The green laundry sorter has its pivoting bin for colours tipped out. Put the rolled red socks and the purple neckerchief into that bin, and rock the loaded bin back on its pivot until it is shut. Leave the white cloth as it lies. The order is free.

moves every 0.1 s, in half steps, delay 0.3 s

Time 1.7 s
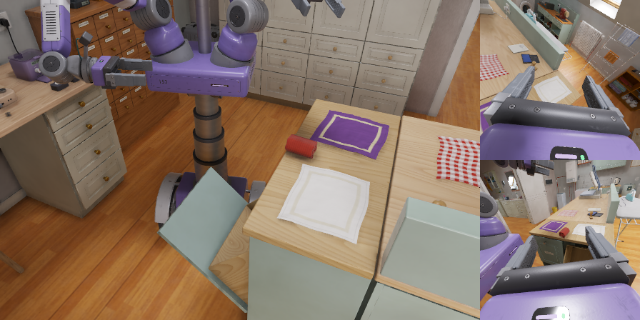C539 R442595466600507505505494400094e382541519 L555559478532532411409485462094e498510587

hold
L501508496506502503500
L499518490517504507500
L502528484525504510500
L503534482527502510500
L499544478531500509500e609510490
L492556471533498507500e572496450
L485570463534494505500e538484419
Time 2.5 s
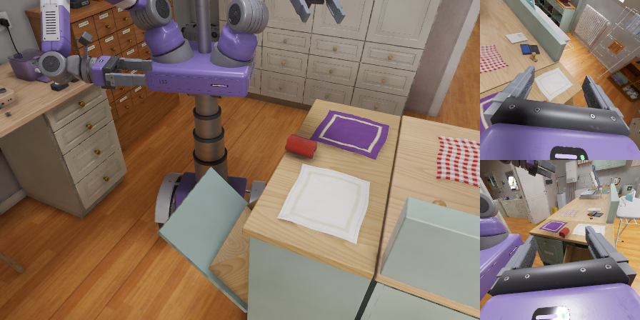C539 R442595466600507505506493400094e382541519 L556565475527547416408486462094e518511591

L482582459532486503500e513478395
L479590463526478500500e511484384
L478592469517474496500
L476590472509470495500
L475592480503468492500
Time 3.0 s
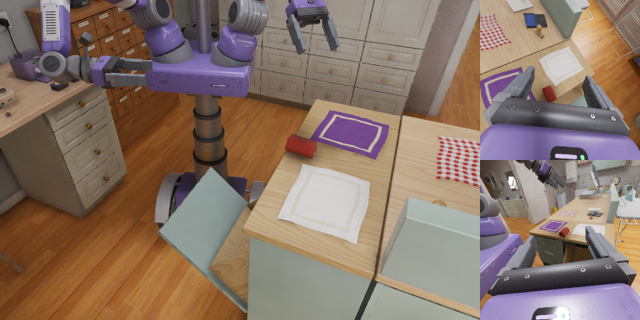C539 R442595466600507505505494400094e382540519 L552585466532571437413495450094e529508569

L473596488500466488500
L472598498496466487500
L473596508494466487500
L475596521494468487500
L479596531492470489500
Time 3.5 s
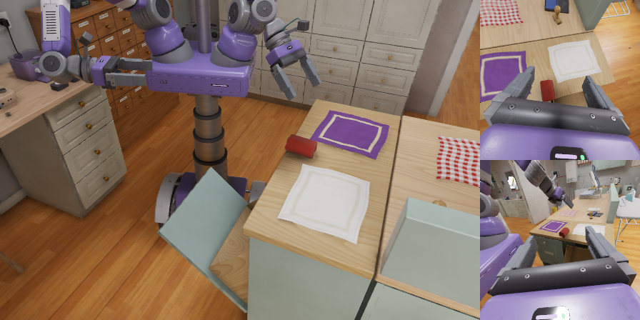C539 R442595466600507505505494400094e382540519 L545611462555569453432504427094e539516534

L484590538489476490500
L486580540491482495500
L490564539492486497500
L493548531492490499500e494556459
L497528520
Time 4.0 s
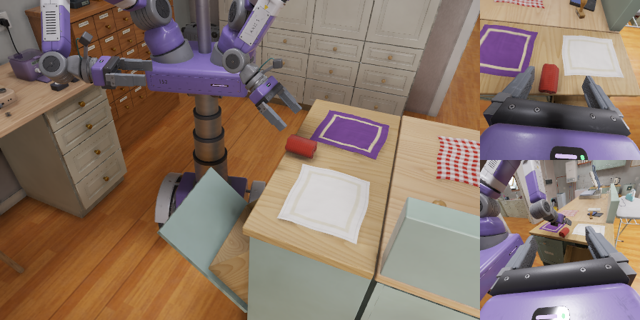C539 R442595466600507505505494400094e382540519 L539636470571560463452503412094e537538503

L499510508498498500500
hold
L500500500
hold
hold
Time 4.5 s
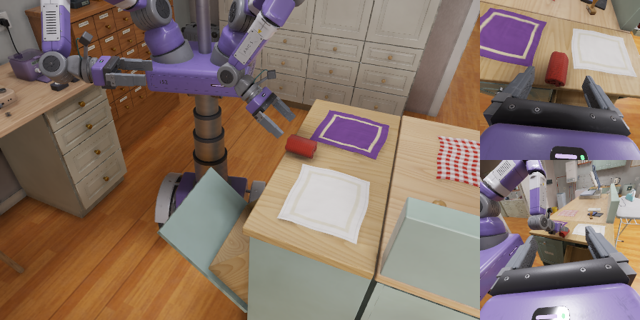C539 R442595466600507505506494400094e382541519 L538642474573558464456500410094e536546497

L517520492
L534540487500498500500
L543548482
L543548480500498500500
L539544483
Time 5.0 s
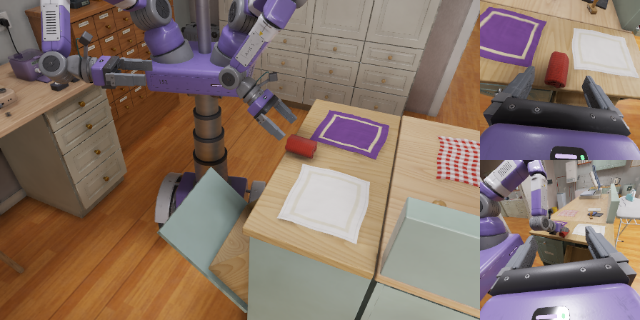C539 R442595466600507505506494400094e382541519 L542647473574558465457500410094e538549496

L532536487500500500460
L524528487500500500460
L520520491500500500460
L511510496
L502504498500500502460
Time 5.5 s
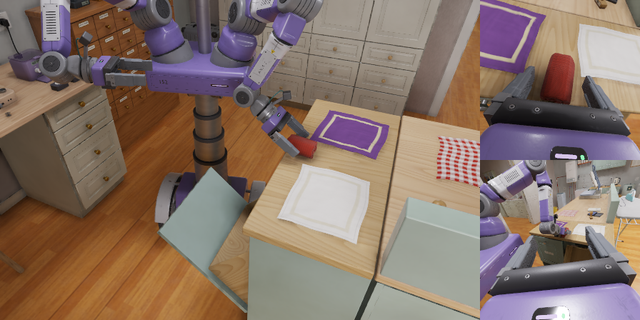C539 R442595466600507505505494400094e382541519 L552657468574557466458500409094e542557494

L498500500500500502465
L500500500500500500500
hold
hold
hold
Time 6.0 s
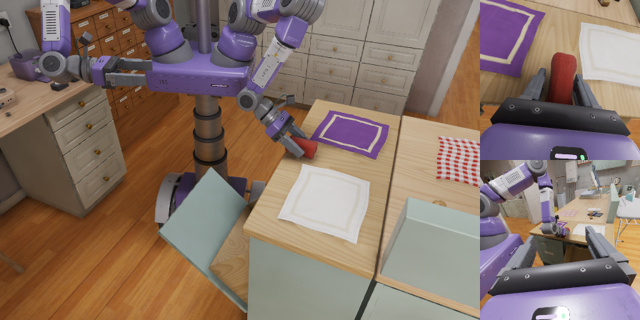C539 R442595466600507505506494400094e382541519 L553659468574558466458500409042e543558494

hold
L482474499500504500494e499480508
L460450496500508500500e488462510
L431454486498514498494e468470497
L409474475496522497500e452494481
L398500465496528497494e446518470
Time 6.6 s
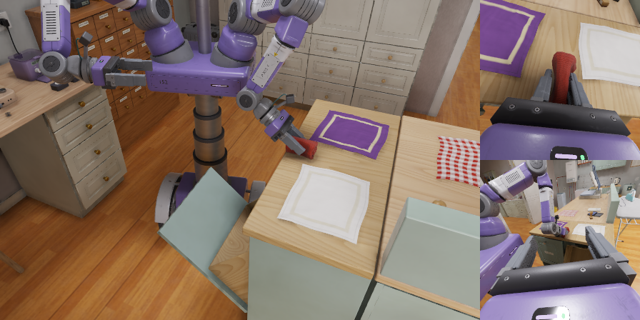C539 R442595466600507505506494400094e382541519 L551655468573558464456500410032e541554495

L401518461496528499500e444532466
L409528460498528500500e448540468
L419528462498526500500e453538473
L434526464496524499494
L450522468496520499500
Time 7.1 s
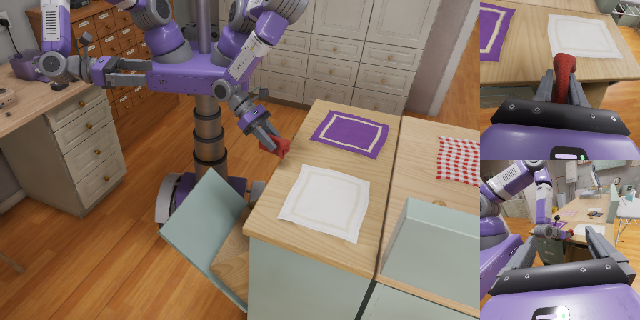C539 R442595466600507505506494400094e382541519 L526653460564556447437498422029e528558488

L472514482498512500504
L491504495500504500500
L500500500
hold
hold
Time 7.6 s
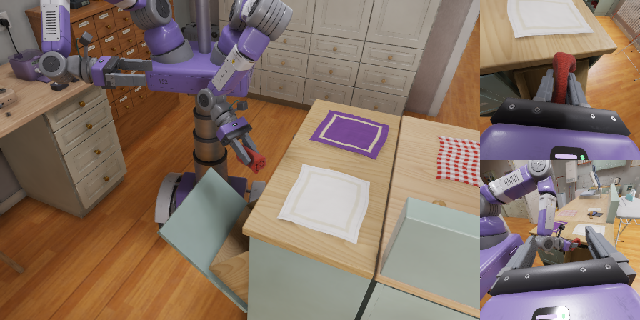C539 R442595466600507505505494400094e382540519 L512659452555554436425497434027e521564484

R500506500e500508500 L500506500e502508500
R500518500e500520500 L500518500e502518500
R500532500e500532500 L502530500e502530500
R500542500e500540500 L500540500e500540500
R500550500e498546498 L500550500e498550498
R500548500e498546498 L500550500e498548498
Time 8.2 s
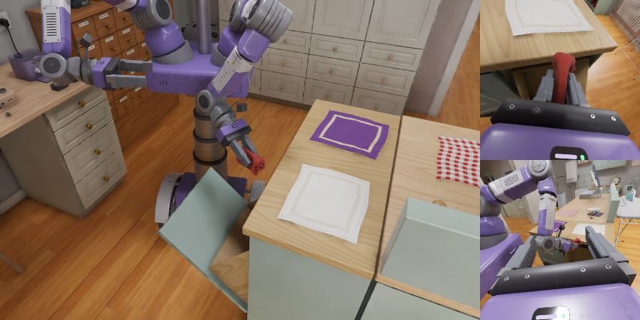C539 R442599466600507505506493400094e382544519 L512662452555554436425497434027e521568484

R500542500e500542500 L500544500e500542500
R500542500e500542500 L500542500e500542500
R500542500e500542500 L500542500e500542500
R500542500e500542500 L500542500e500542500
R500542500e500540500 L500540500e500540500
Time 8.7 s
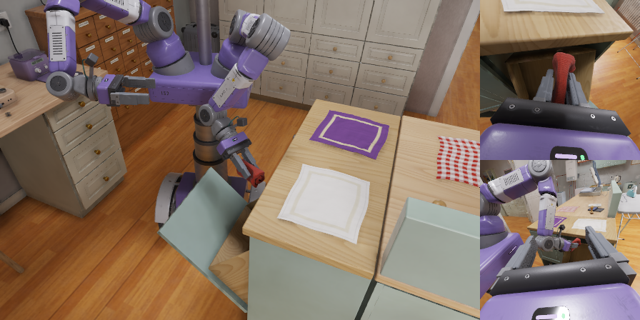C539 R442610466600507505505494400094e382557518 L512674452555554436425497434027e521581484

R500536500e502538500 L500536500e500536500
R500538500e500538500 L500538500e500538500
R500538500e500538500 L500538502e500538500
R500538500e500538500 L500538500e500538500
R500538500e500538500 L500538500e500538500
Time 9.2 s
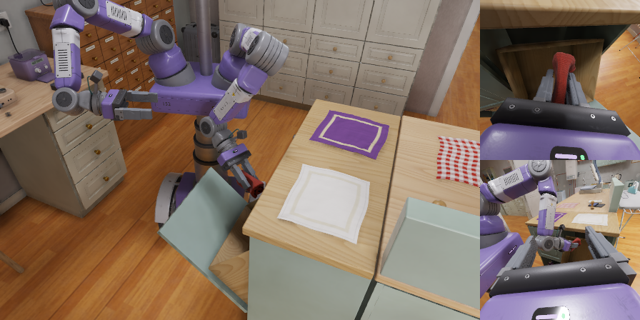C539 R442621466600507505506494400094e382568518 L512685452555554436425497434027e521592484

R500536500e500538502 L500536500e500536500
R500532500e501536504 L500532500e502532502
R500522500e501528504 L500522500e503524505
R500510500 L500510500
hold
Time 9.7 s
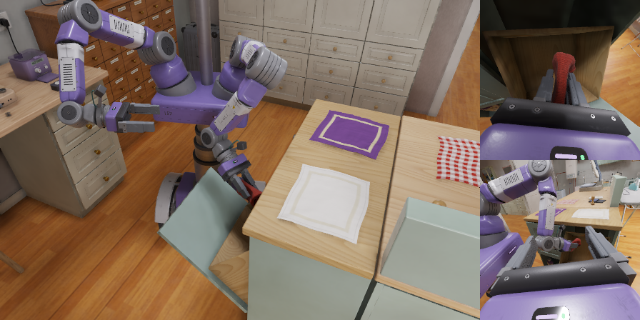C539 R442632466600507505505494400094e382578519 L512696452555554436425497434027e521602484

hold
hold
hold
L504532486504502503500
L510564473507506505500
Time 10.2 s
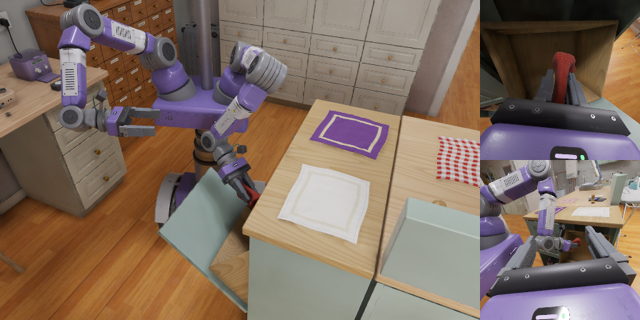C539 R442634466600507505506493400094e382580519 L512698452555554436425497434027e521603485

L515586464509508505500
L516594460509508505500e515564492
L516598458509510505500e517570494
L518598458509510507500e513570496
Re500498500 L517598456509508507500e508568499
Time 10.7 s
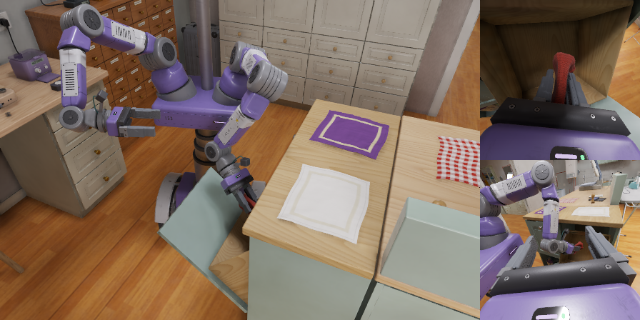C539 R442634466600507505505494400094e382580519 L515712446551559437423499437027e523614483

L517598456509508505500e504572503
L518594462509508505500
L518580462507506505500
L516572470506504503500
L512558473504504503540
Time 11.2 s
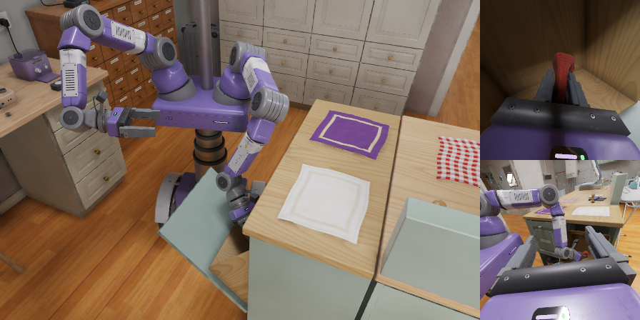C539 R442634466600507505505494400094e382580519 L520739434543567439418500443027e524634483

L509542479502502502540
L508530485500502500540
L505516493500502500540
L502506498500500500539
hold
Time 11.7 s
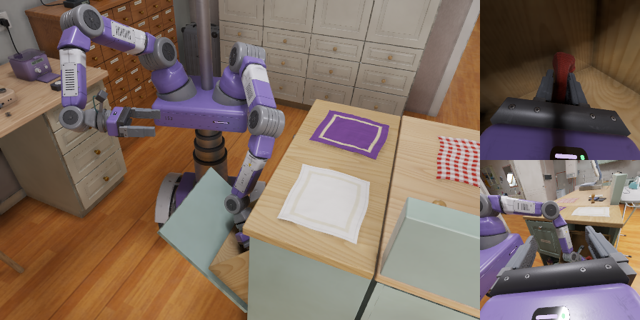C539 R442634466600507505505494400094e382580519 L523755426539570440416500445027e522647485

L498500502
hold
hold
hold
hold
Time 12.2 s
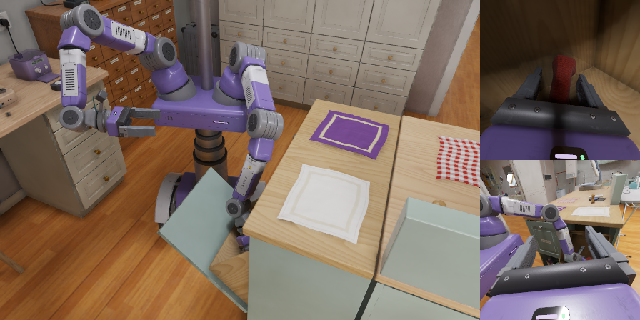C539 R442634466600507505506494400094e382580519 L524756426539570440416500446069e522647485

L490474515e513474496
L479444531
L472422538
L468414542
L466408541498498498500
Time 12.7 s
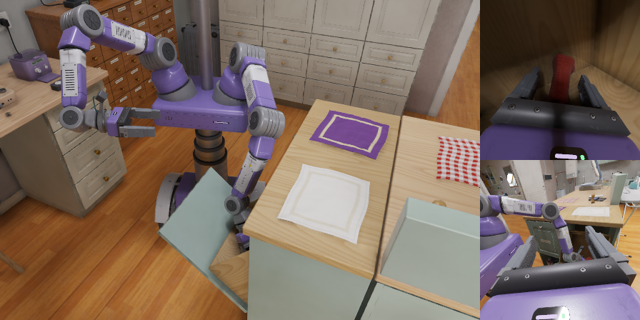C539 R442634466600507505506494400094e382580519 L521751429539570440416500446075e524642484

Re500500502 L466406540e496422497
L470404538498498498500e498424502
L474402537497496495500e495422505
L477400535497494495500
L481400534497494495500
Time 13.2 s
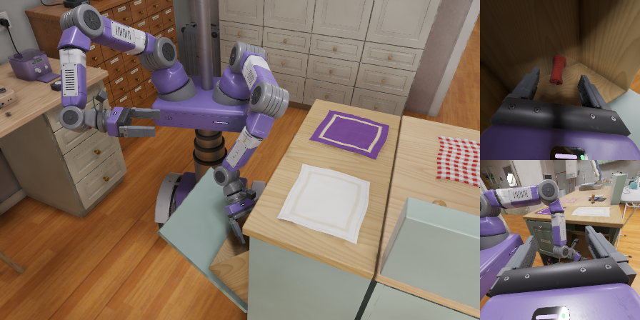C539 R442634466600507505506494400094e382580519 L513726440540569440417500445075e524619482

L489398533497492495500
L497398532497490495500
L504396531497488495500e508420531
L512396530495486495500
L522398529495484495500
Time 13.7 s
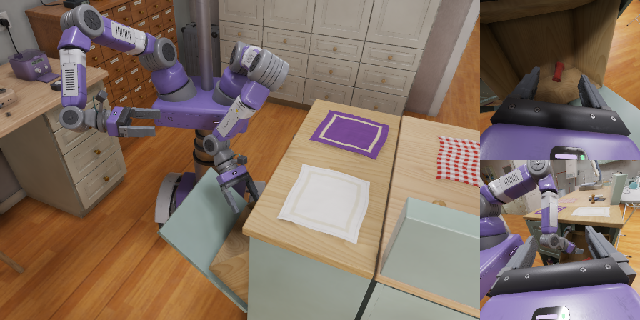C539 R442634466600507505506494400094e382580519 L509698450546565440420501440075e522597487

L528400528497482495500
L538402530497480495500
L548406531495478495500
L556412530495476495500
L562416531497476495500
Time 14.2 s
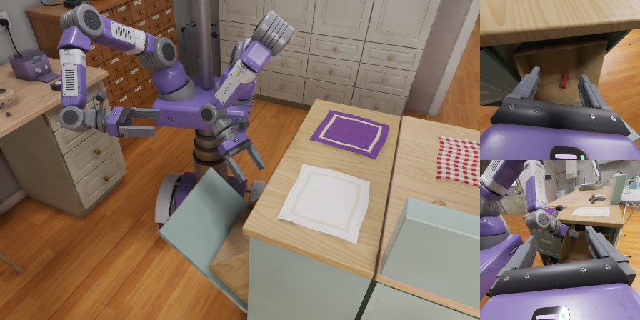C539 R442634466600507505506494400094e382580519 L517668459559560446432501427075e526575500

L572422533497474495500
L580428534497472495500
L584436534496472497500
L588446537496472497500
L591456542498472498500
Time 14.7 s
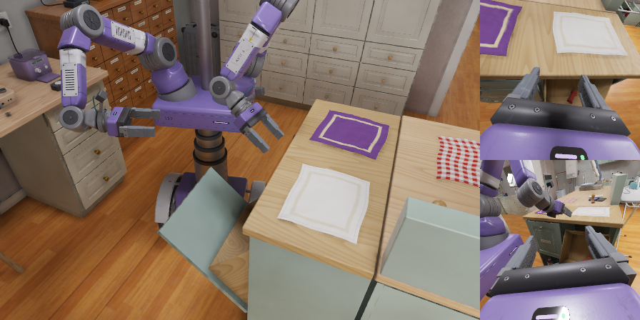C539 R442634466600507505506494400094e382580519 L533648467571556458449501414075e532559521

L595464542498472498500
L597474544498472498500
L598486549500472500500
L595500552500474502500
L591512554500476502500
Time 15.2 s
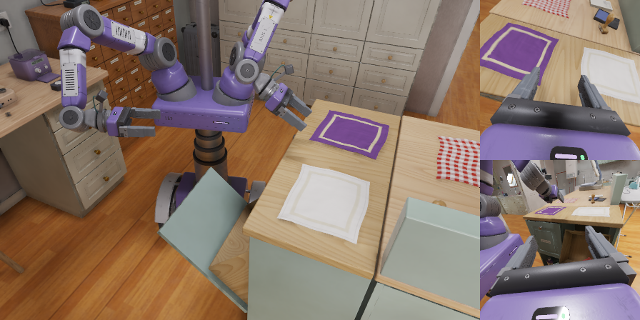C539 R442634466600507505506494400094e382580519 L559637478581554477473499404075e536552539

L581522554501480504500
L571530551501484504500
L554534544501488504500
L539532536501492504500
L521520521502496502500
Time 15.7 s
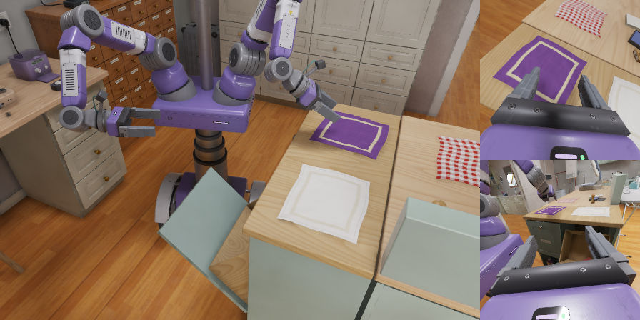C539 R442634466600507505506494400094e382580519 L584641494582557495495499400075e538552546

L507508507
hold
L500500500
hold
hold
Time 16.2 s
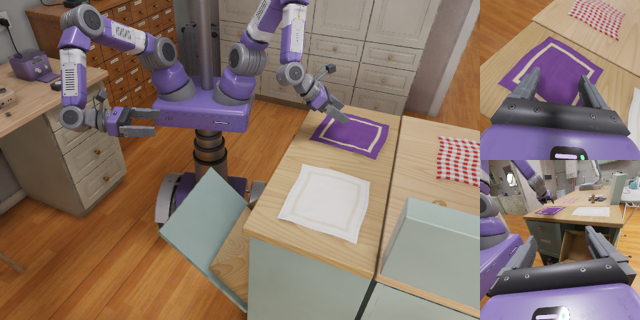C539 R442634466600507505506494400094e382580519 L588645498581559498497500400075e540552546

L518518499
L536536499
L545546498
L539546498
L529542498
L520538501e526524475
L514532500
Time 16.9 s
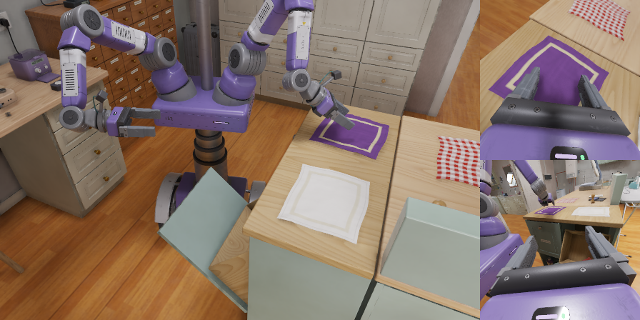C539 R442634466600507505505494400094e382580519 L595653498581559498498500400075e545557539

L508524499500500502485
L502514498
L500512500499500504490
L500512500501500506490
L500512500501500506490
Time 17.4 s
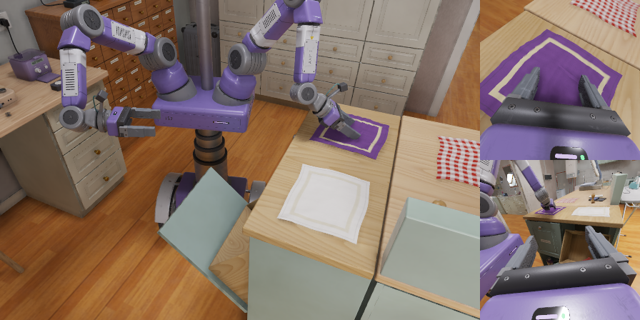C539 R442634466600507505506493400094e382580519 L600660497581559498497500400075e549561534

L500512500499500506490
L500512502499500506490
L500512500501500506490
L500512500501500506490
L498512500499500506490
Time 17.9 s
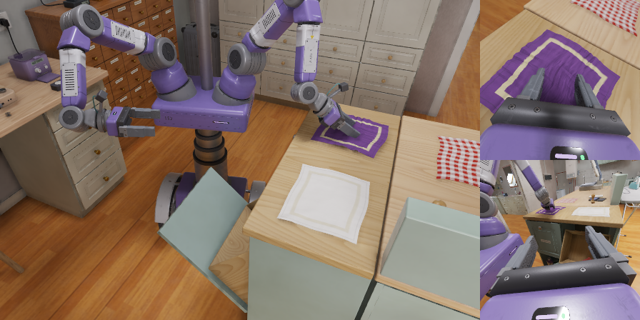C539 R441634466600507505506493400094e382580519 L600660497580560498498500400051e549560535

L500512500499500506490
L500512500501500506490
L498512500501500504490
L498512500499500504490
L498512500499502504490
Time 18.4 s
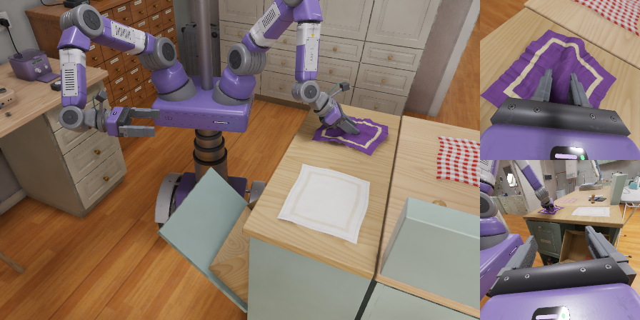C539 R441634466600507505506493400094e382580519 L600660497579562498498500400026e548560536

L500512500499500504493
L500512500501500504493
hold
hold
L498512500500500502500
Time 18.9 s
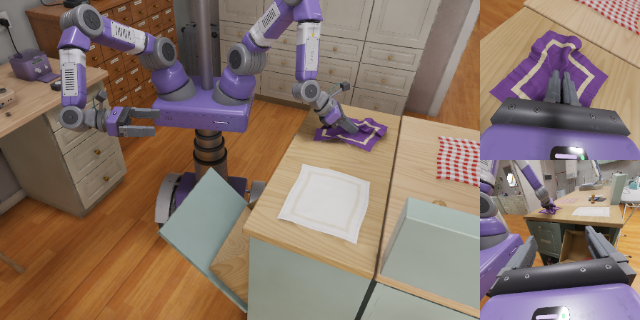C539 R441634466600507505506493400094e382580519 L600660497578562498498500400006e548560536

hold
hold
L496486497500506502500
L493458495500510500500
L485426490498514498500
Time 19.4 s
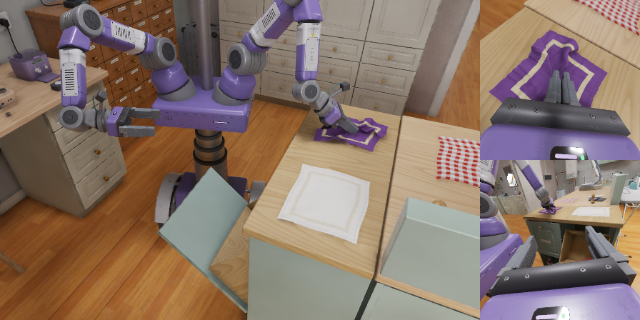C539 R442634466600507505506493400094e382580519 L600660497579562498498500400006e548560536

L474412486497518495500
L461412478497518495500
L449420472497518495500
L440426467497518495500
L434432466497516495500
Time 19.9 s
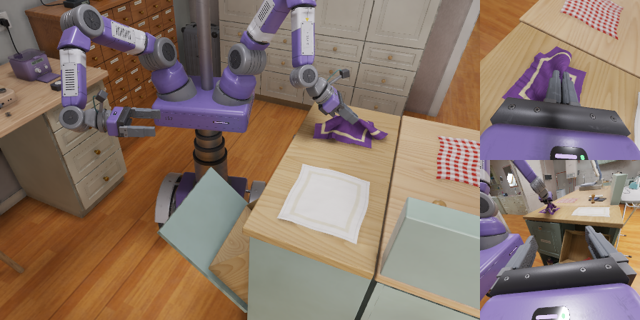C539 R442634466600507505506493400094e382580519 L594642494579560486484498401006e539551551

L429438463497514495500
L427446463497514495500
L431456464498512498500
L436462468498510498500
L444470472498508498500
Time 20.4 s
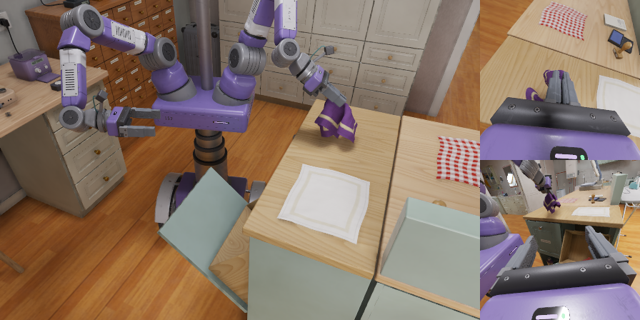C539 R442634466600507505506494400094e382580519 L578626486579556474471496404006e532548561

L455478477498506498500
L476490486
L493498495500502500500
L500500500
hold
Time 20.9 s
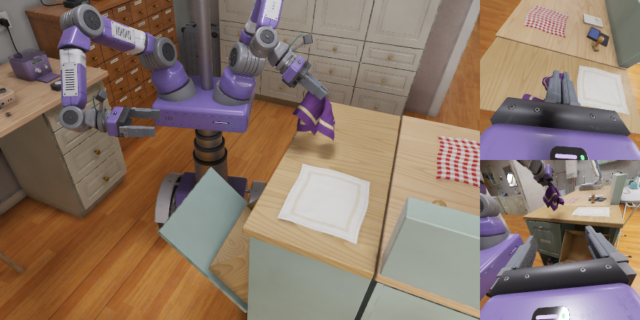C539 R442634466600507505506494400094e382580519 L562617478577554467463496407006e532548561

hold
hold
hold
hold
L468496497499504504500
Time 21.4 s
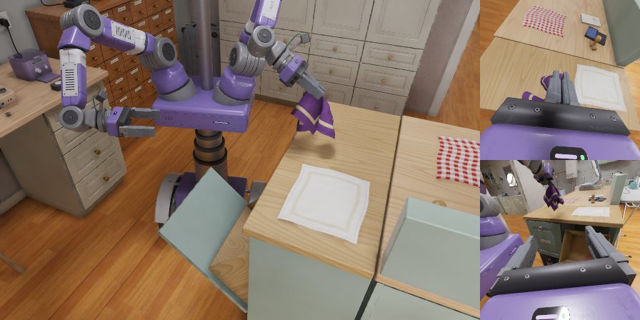C539 R442634466600507505506494400094e382580519 L562617478577554466463496407006e531547561

L432494494499506506500
L408496491499510506500
L397504485501514508500
L396516481503518507500
L398528479503520505500
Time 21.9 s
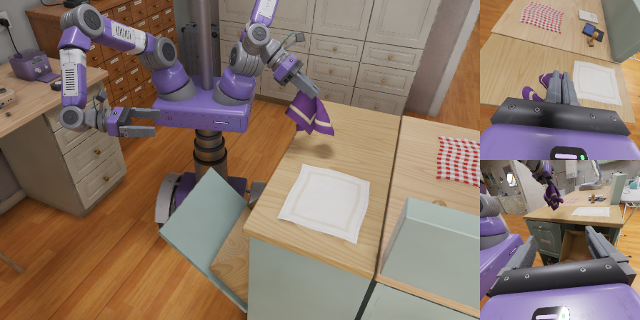C539 R442634466600507505506494400094e382580519 L553616477574556464460494409006e531547560

L409548475504522503500
L419564470504522501500
L436578466504520501500
R500500500 L450588467502518498500
L466594469502516498500e498548391
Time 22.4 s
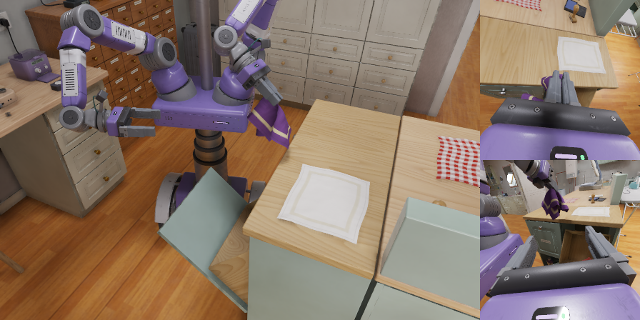C539 R442634466600507505505494400094e382580519 L526624472565560453444495417006e531550543

L478598469502512498500e497556394
L488602470502510498500e492564402
L492602471503508496500e489570407
L500600472e492574416
L504600472502502498500
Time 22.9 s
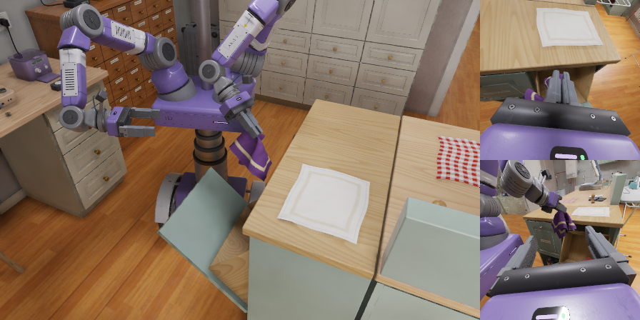C539 R442634466600507505505494400094e382580519 L515649463559560446433498426006e529563514

L508602475
L510602475
L514602476500500500500
L516602476502498500500e498590455
L517600478502496500500e501590464
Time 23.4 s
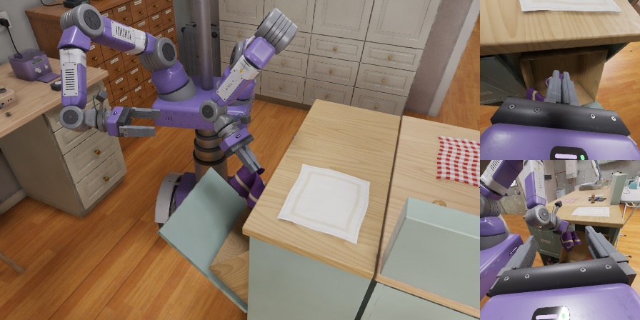C539 R442634466600507505505494400094e382580519 L516677455558560445431501427006e526585494

L519600479500494502500e498586471
L517600478500494502500e496588475
L519600479500494502500e497588481
L521602481500494502500e494590487
L521602483502494502500e497588492
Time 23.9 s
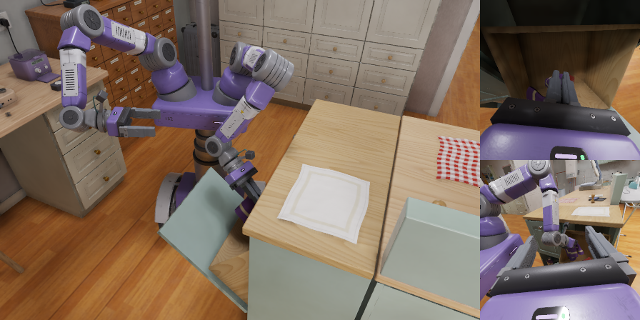C539 R442634466600507505505494400094e382580519 L521708448561561448435501424006e525609484

L521592483502494502500
L520586487500494502500
L516572488500496502500
L513560492500498502540
L511546494500498500540
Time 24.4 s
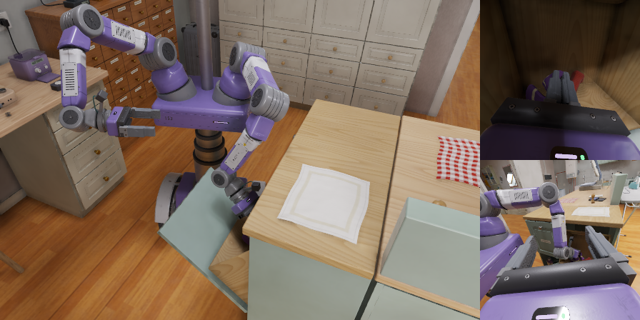C539 R442634466600507505505494400094e382580519 L527732444563561452439501421006e523632482

L507532497500498500540
L502516498500500500540
L502504498500500500531e508506503
L500500500
hold
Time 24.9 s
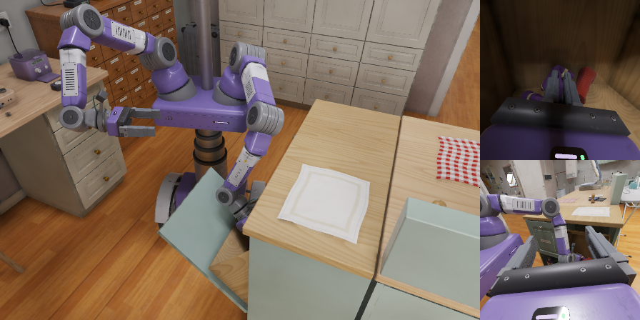C539 R442634466600507505505494400094e382580519 L529745442564562454441500419026e521642483

hold
hold
L500500500
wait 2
R508524499504510499500 L486472512
R516550500508522497500 L470442526
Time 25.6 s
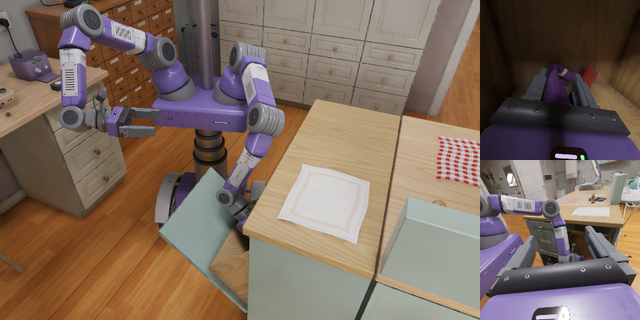C539 R442634466600507505506494400094e382580519 L529746442564562454441500419050e522643484

R520572501510530499500 L465418533
R520586501510534501464 L470408538500496500500e509424495
R518596505511534510500 L474402537
R511600508512530518500 L482400538500494500500
R503598510513524524500 L488398539500492498500
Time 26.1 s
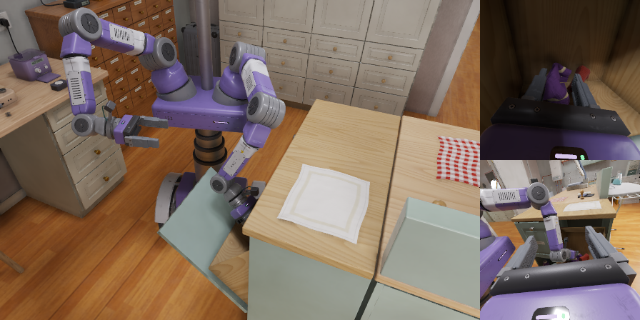C539 R446648466599506485485501401094e379584517 L523729448564562454441500419050e523628482

R496592512512520530500 L495394538500492498540e512416516
R492588511511514534500 L500396538500492498540e519416523
R490584513511508536500 L506396539500492498540e518414529
R486584512511504536500 L509392536498490498540e517412533
R484594512511502536500 L513394534500490498539
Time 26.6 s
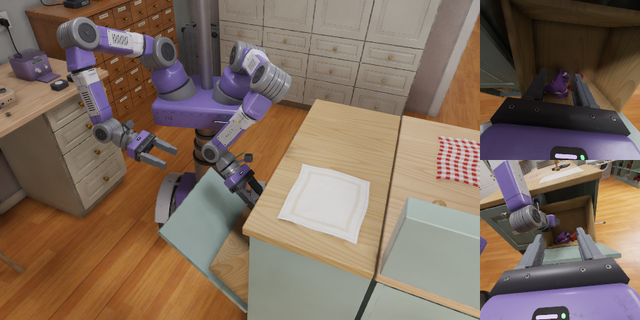C539 R447675469589531466463504407058e379588515 L520702459567562458446500416050e526606485

R489602508508500531500 L517396535500490500500
R491606505504502525500e515554464 L521398535500488500500
R500598500502504512500 L523398534500488498500
R508586497500504502500 L526396532500488498500
R511570496497506495500 L528396532500488498500
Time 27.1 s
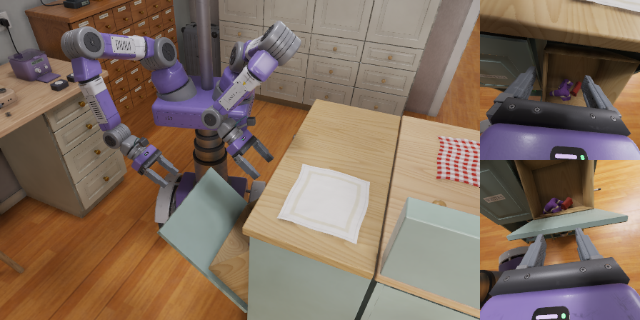C539 R443701471575558468460500408058e383596508 L524673469570561463454500411094e531580498

R511550494497506492500 L530400533498490498500e516428595
R507528495497504493500 L530408531498490498500
R503510496498502498500 L529416526500490498500
L523428522500490498500
L520442517
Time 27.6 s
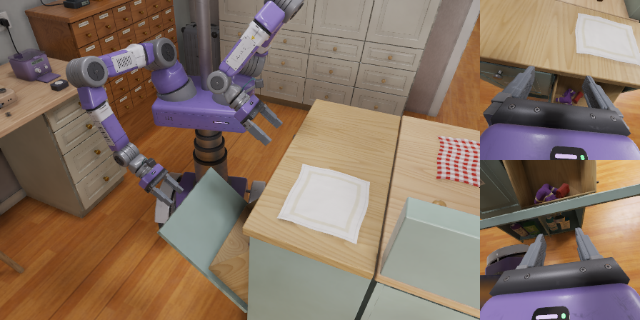C539 R446718470575555464457500410058e382614504 L531645478574560470462500407094e535559523

L513468510500496500500
hold
hold
hold
R526510490
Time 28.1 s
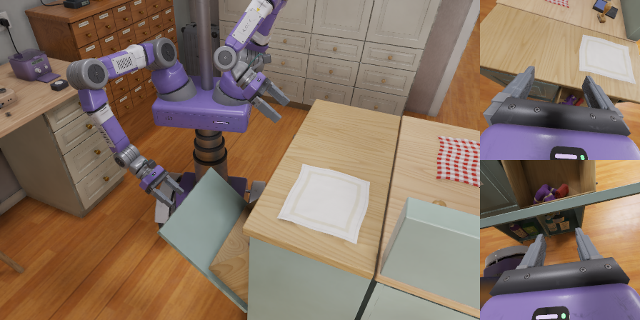C539 R446718470575555464457500410058e382614504 L535633482576560474467500406094e534552538

R552520477
R559526472
R550524475500502500460
R537520481500502500460
R526516488500500500460
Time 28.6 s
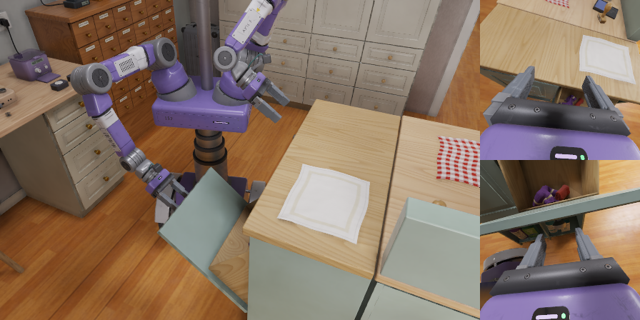C539 R455721466575555464457500410058e387619500 L535633481576559474467500405094e534552537

R513508492
hold
R498500500500500500460
R498500500500500500470
R498500500
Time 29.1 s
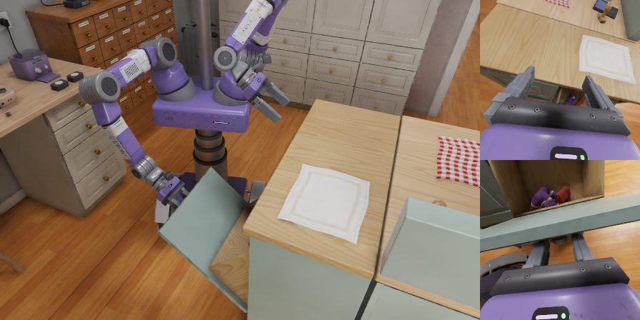C539 R461725463575555464456500410030e391623498 L535633482576559474467500405094e534552537

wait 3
R513478494
R532452487
R554428478498500498500
R565420471
R573420468
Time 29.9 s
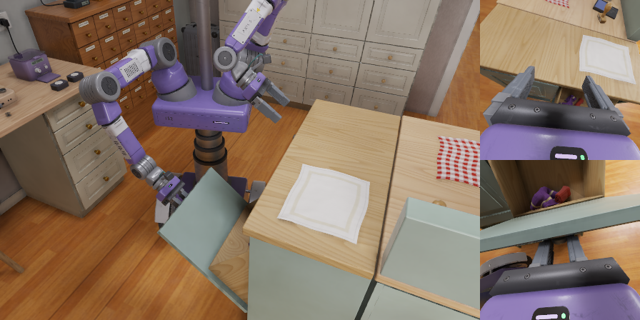C539 R462722462575556464456500410029e393619498 L535633481576559474467500405094e534552537

R580424465
R584430464497500495500
R584438462
R586446462
R586452462
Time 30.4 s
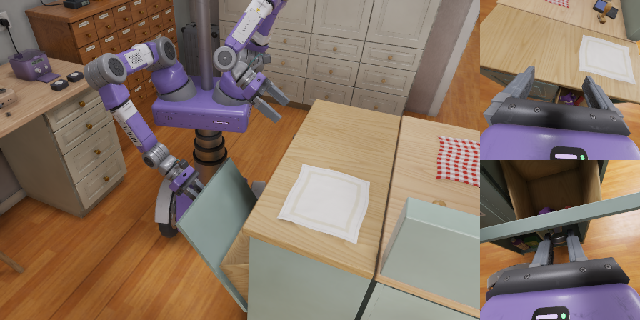C539 R480703454575555463456500410029e404606497 L535633482576559474467500405094e534552537

R582462465
R573470468
R565478471498500498500
R558482474
R548488479
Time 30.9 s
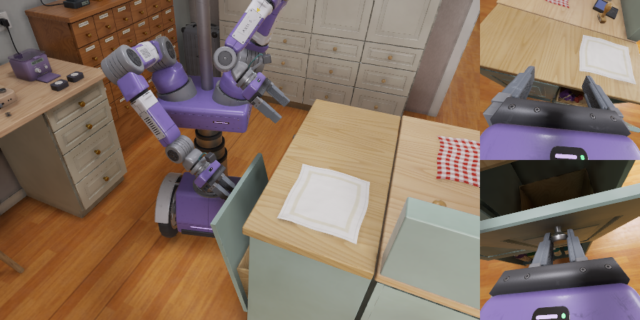C539 R504690444576554463456500410029e418604495 L535633482576559474467500405094e534552537

R539490483
R528494488
R520494491498500498514
R509496495
R502498500
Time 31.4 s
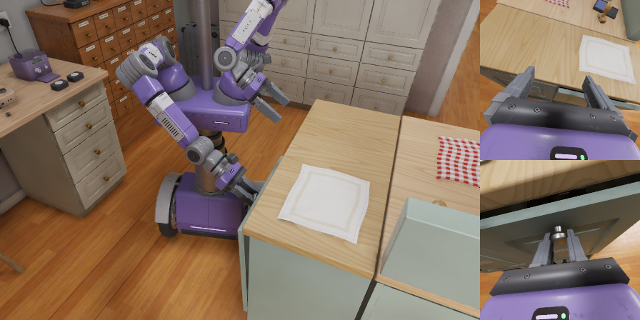C539 R518686438576554462456500410029e426609494 L535633481576559474467500405094e534552537

hold
hold
hold
hold
hold
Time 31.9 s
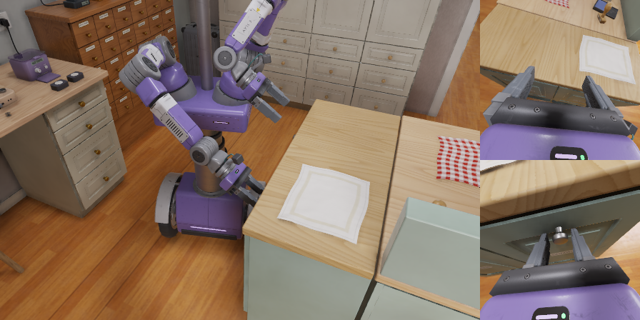C539 R520685437576552462455500410043e427609494 L535633482576559474467500405094e534552537

R476484511
R452468521500500500540
R441458528500500500540
R441460530502500500540
R448466527502498500540e447458519
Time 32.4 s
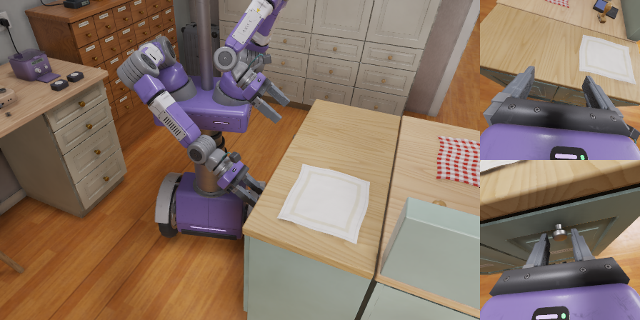C539 R515682439576552462455500411043e423603495 L535633481576559474467500405094e534552537

R458472522500498500528e455472516
R478484513e475486508
hold
R502500500
hold
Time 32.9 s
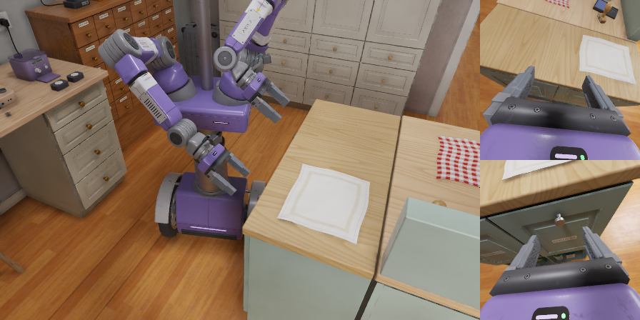C539 R503674446576553462456500410090e413592500 L535633482576559474467500405094e534552537

hold
R500500500
hold
hold
hold
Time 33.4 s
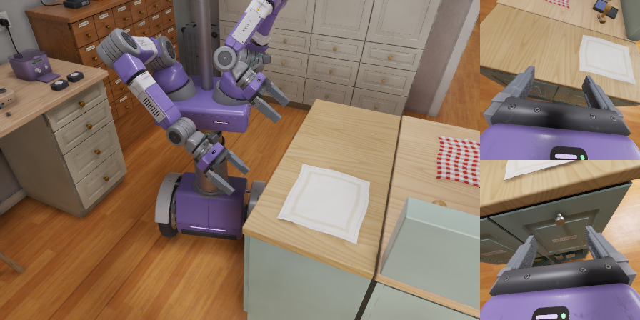C539 R503674446576553462456500410094e412593500 L535633482576559474467500405094e534552537

hold
hold
hold
hold
hold
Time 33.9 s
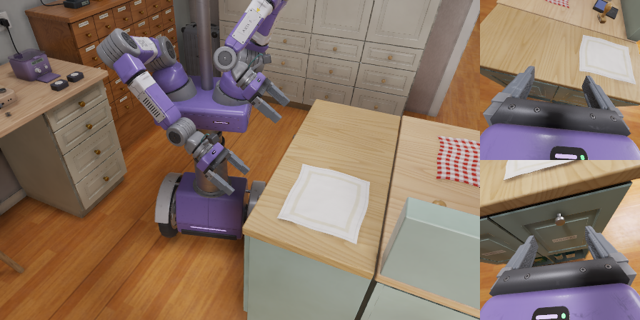C539 R503674446576553463456500410094e412593499 L535633482576559474467500405094e534552537

done
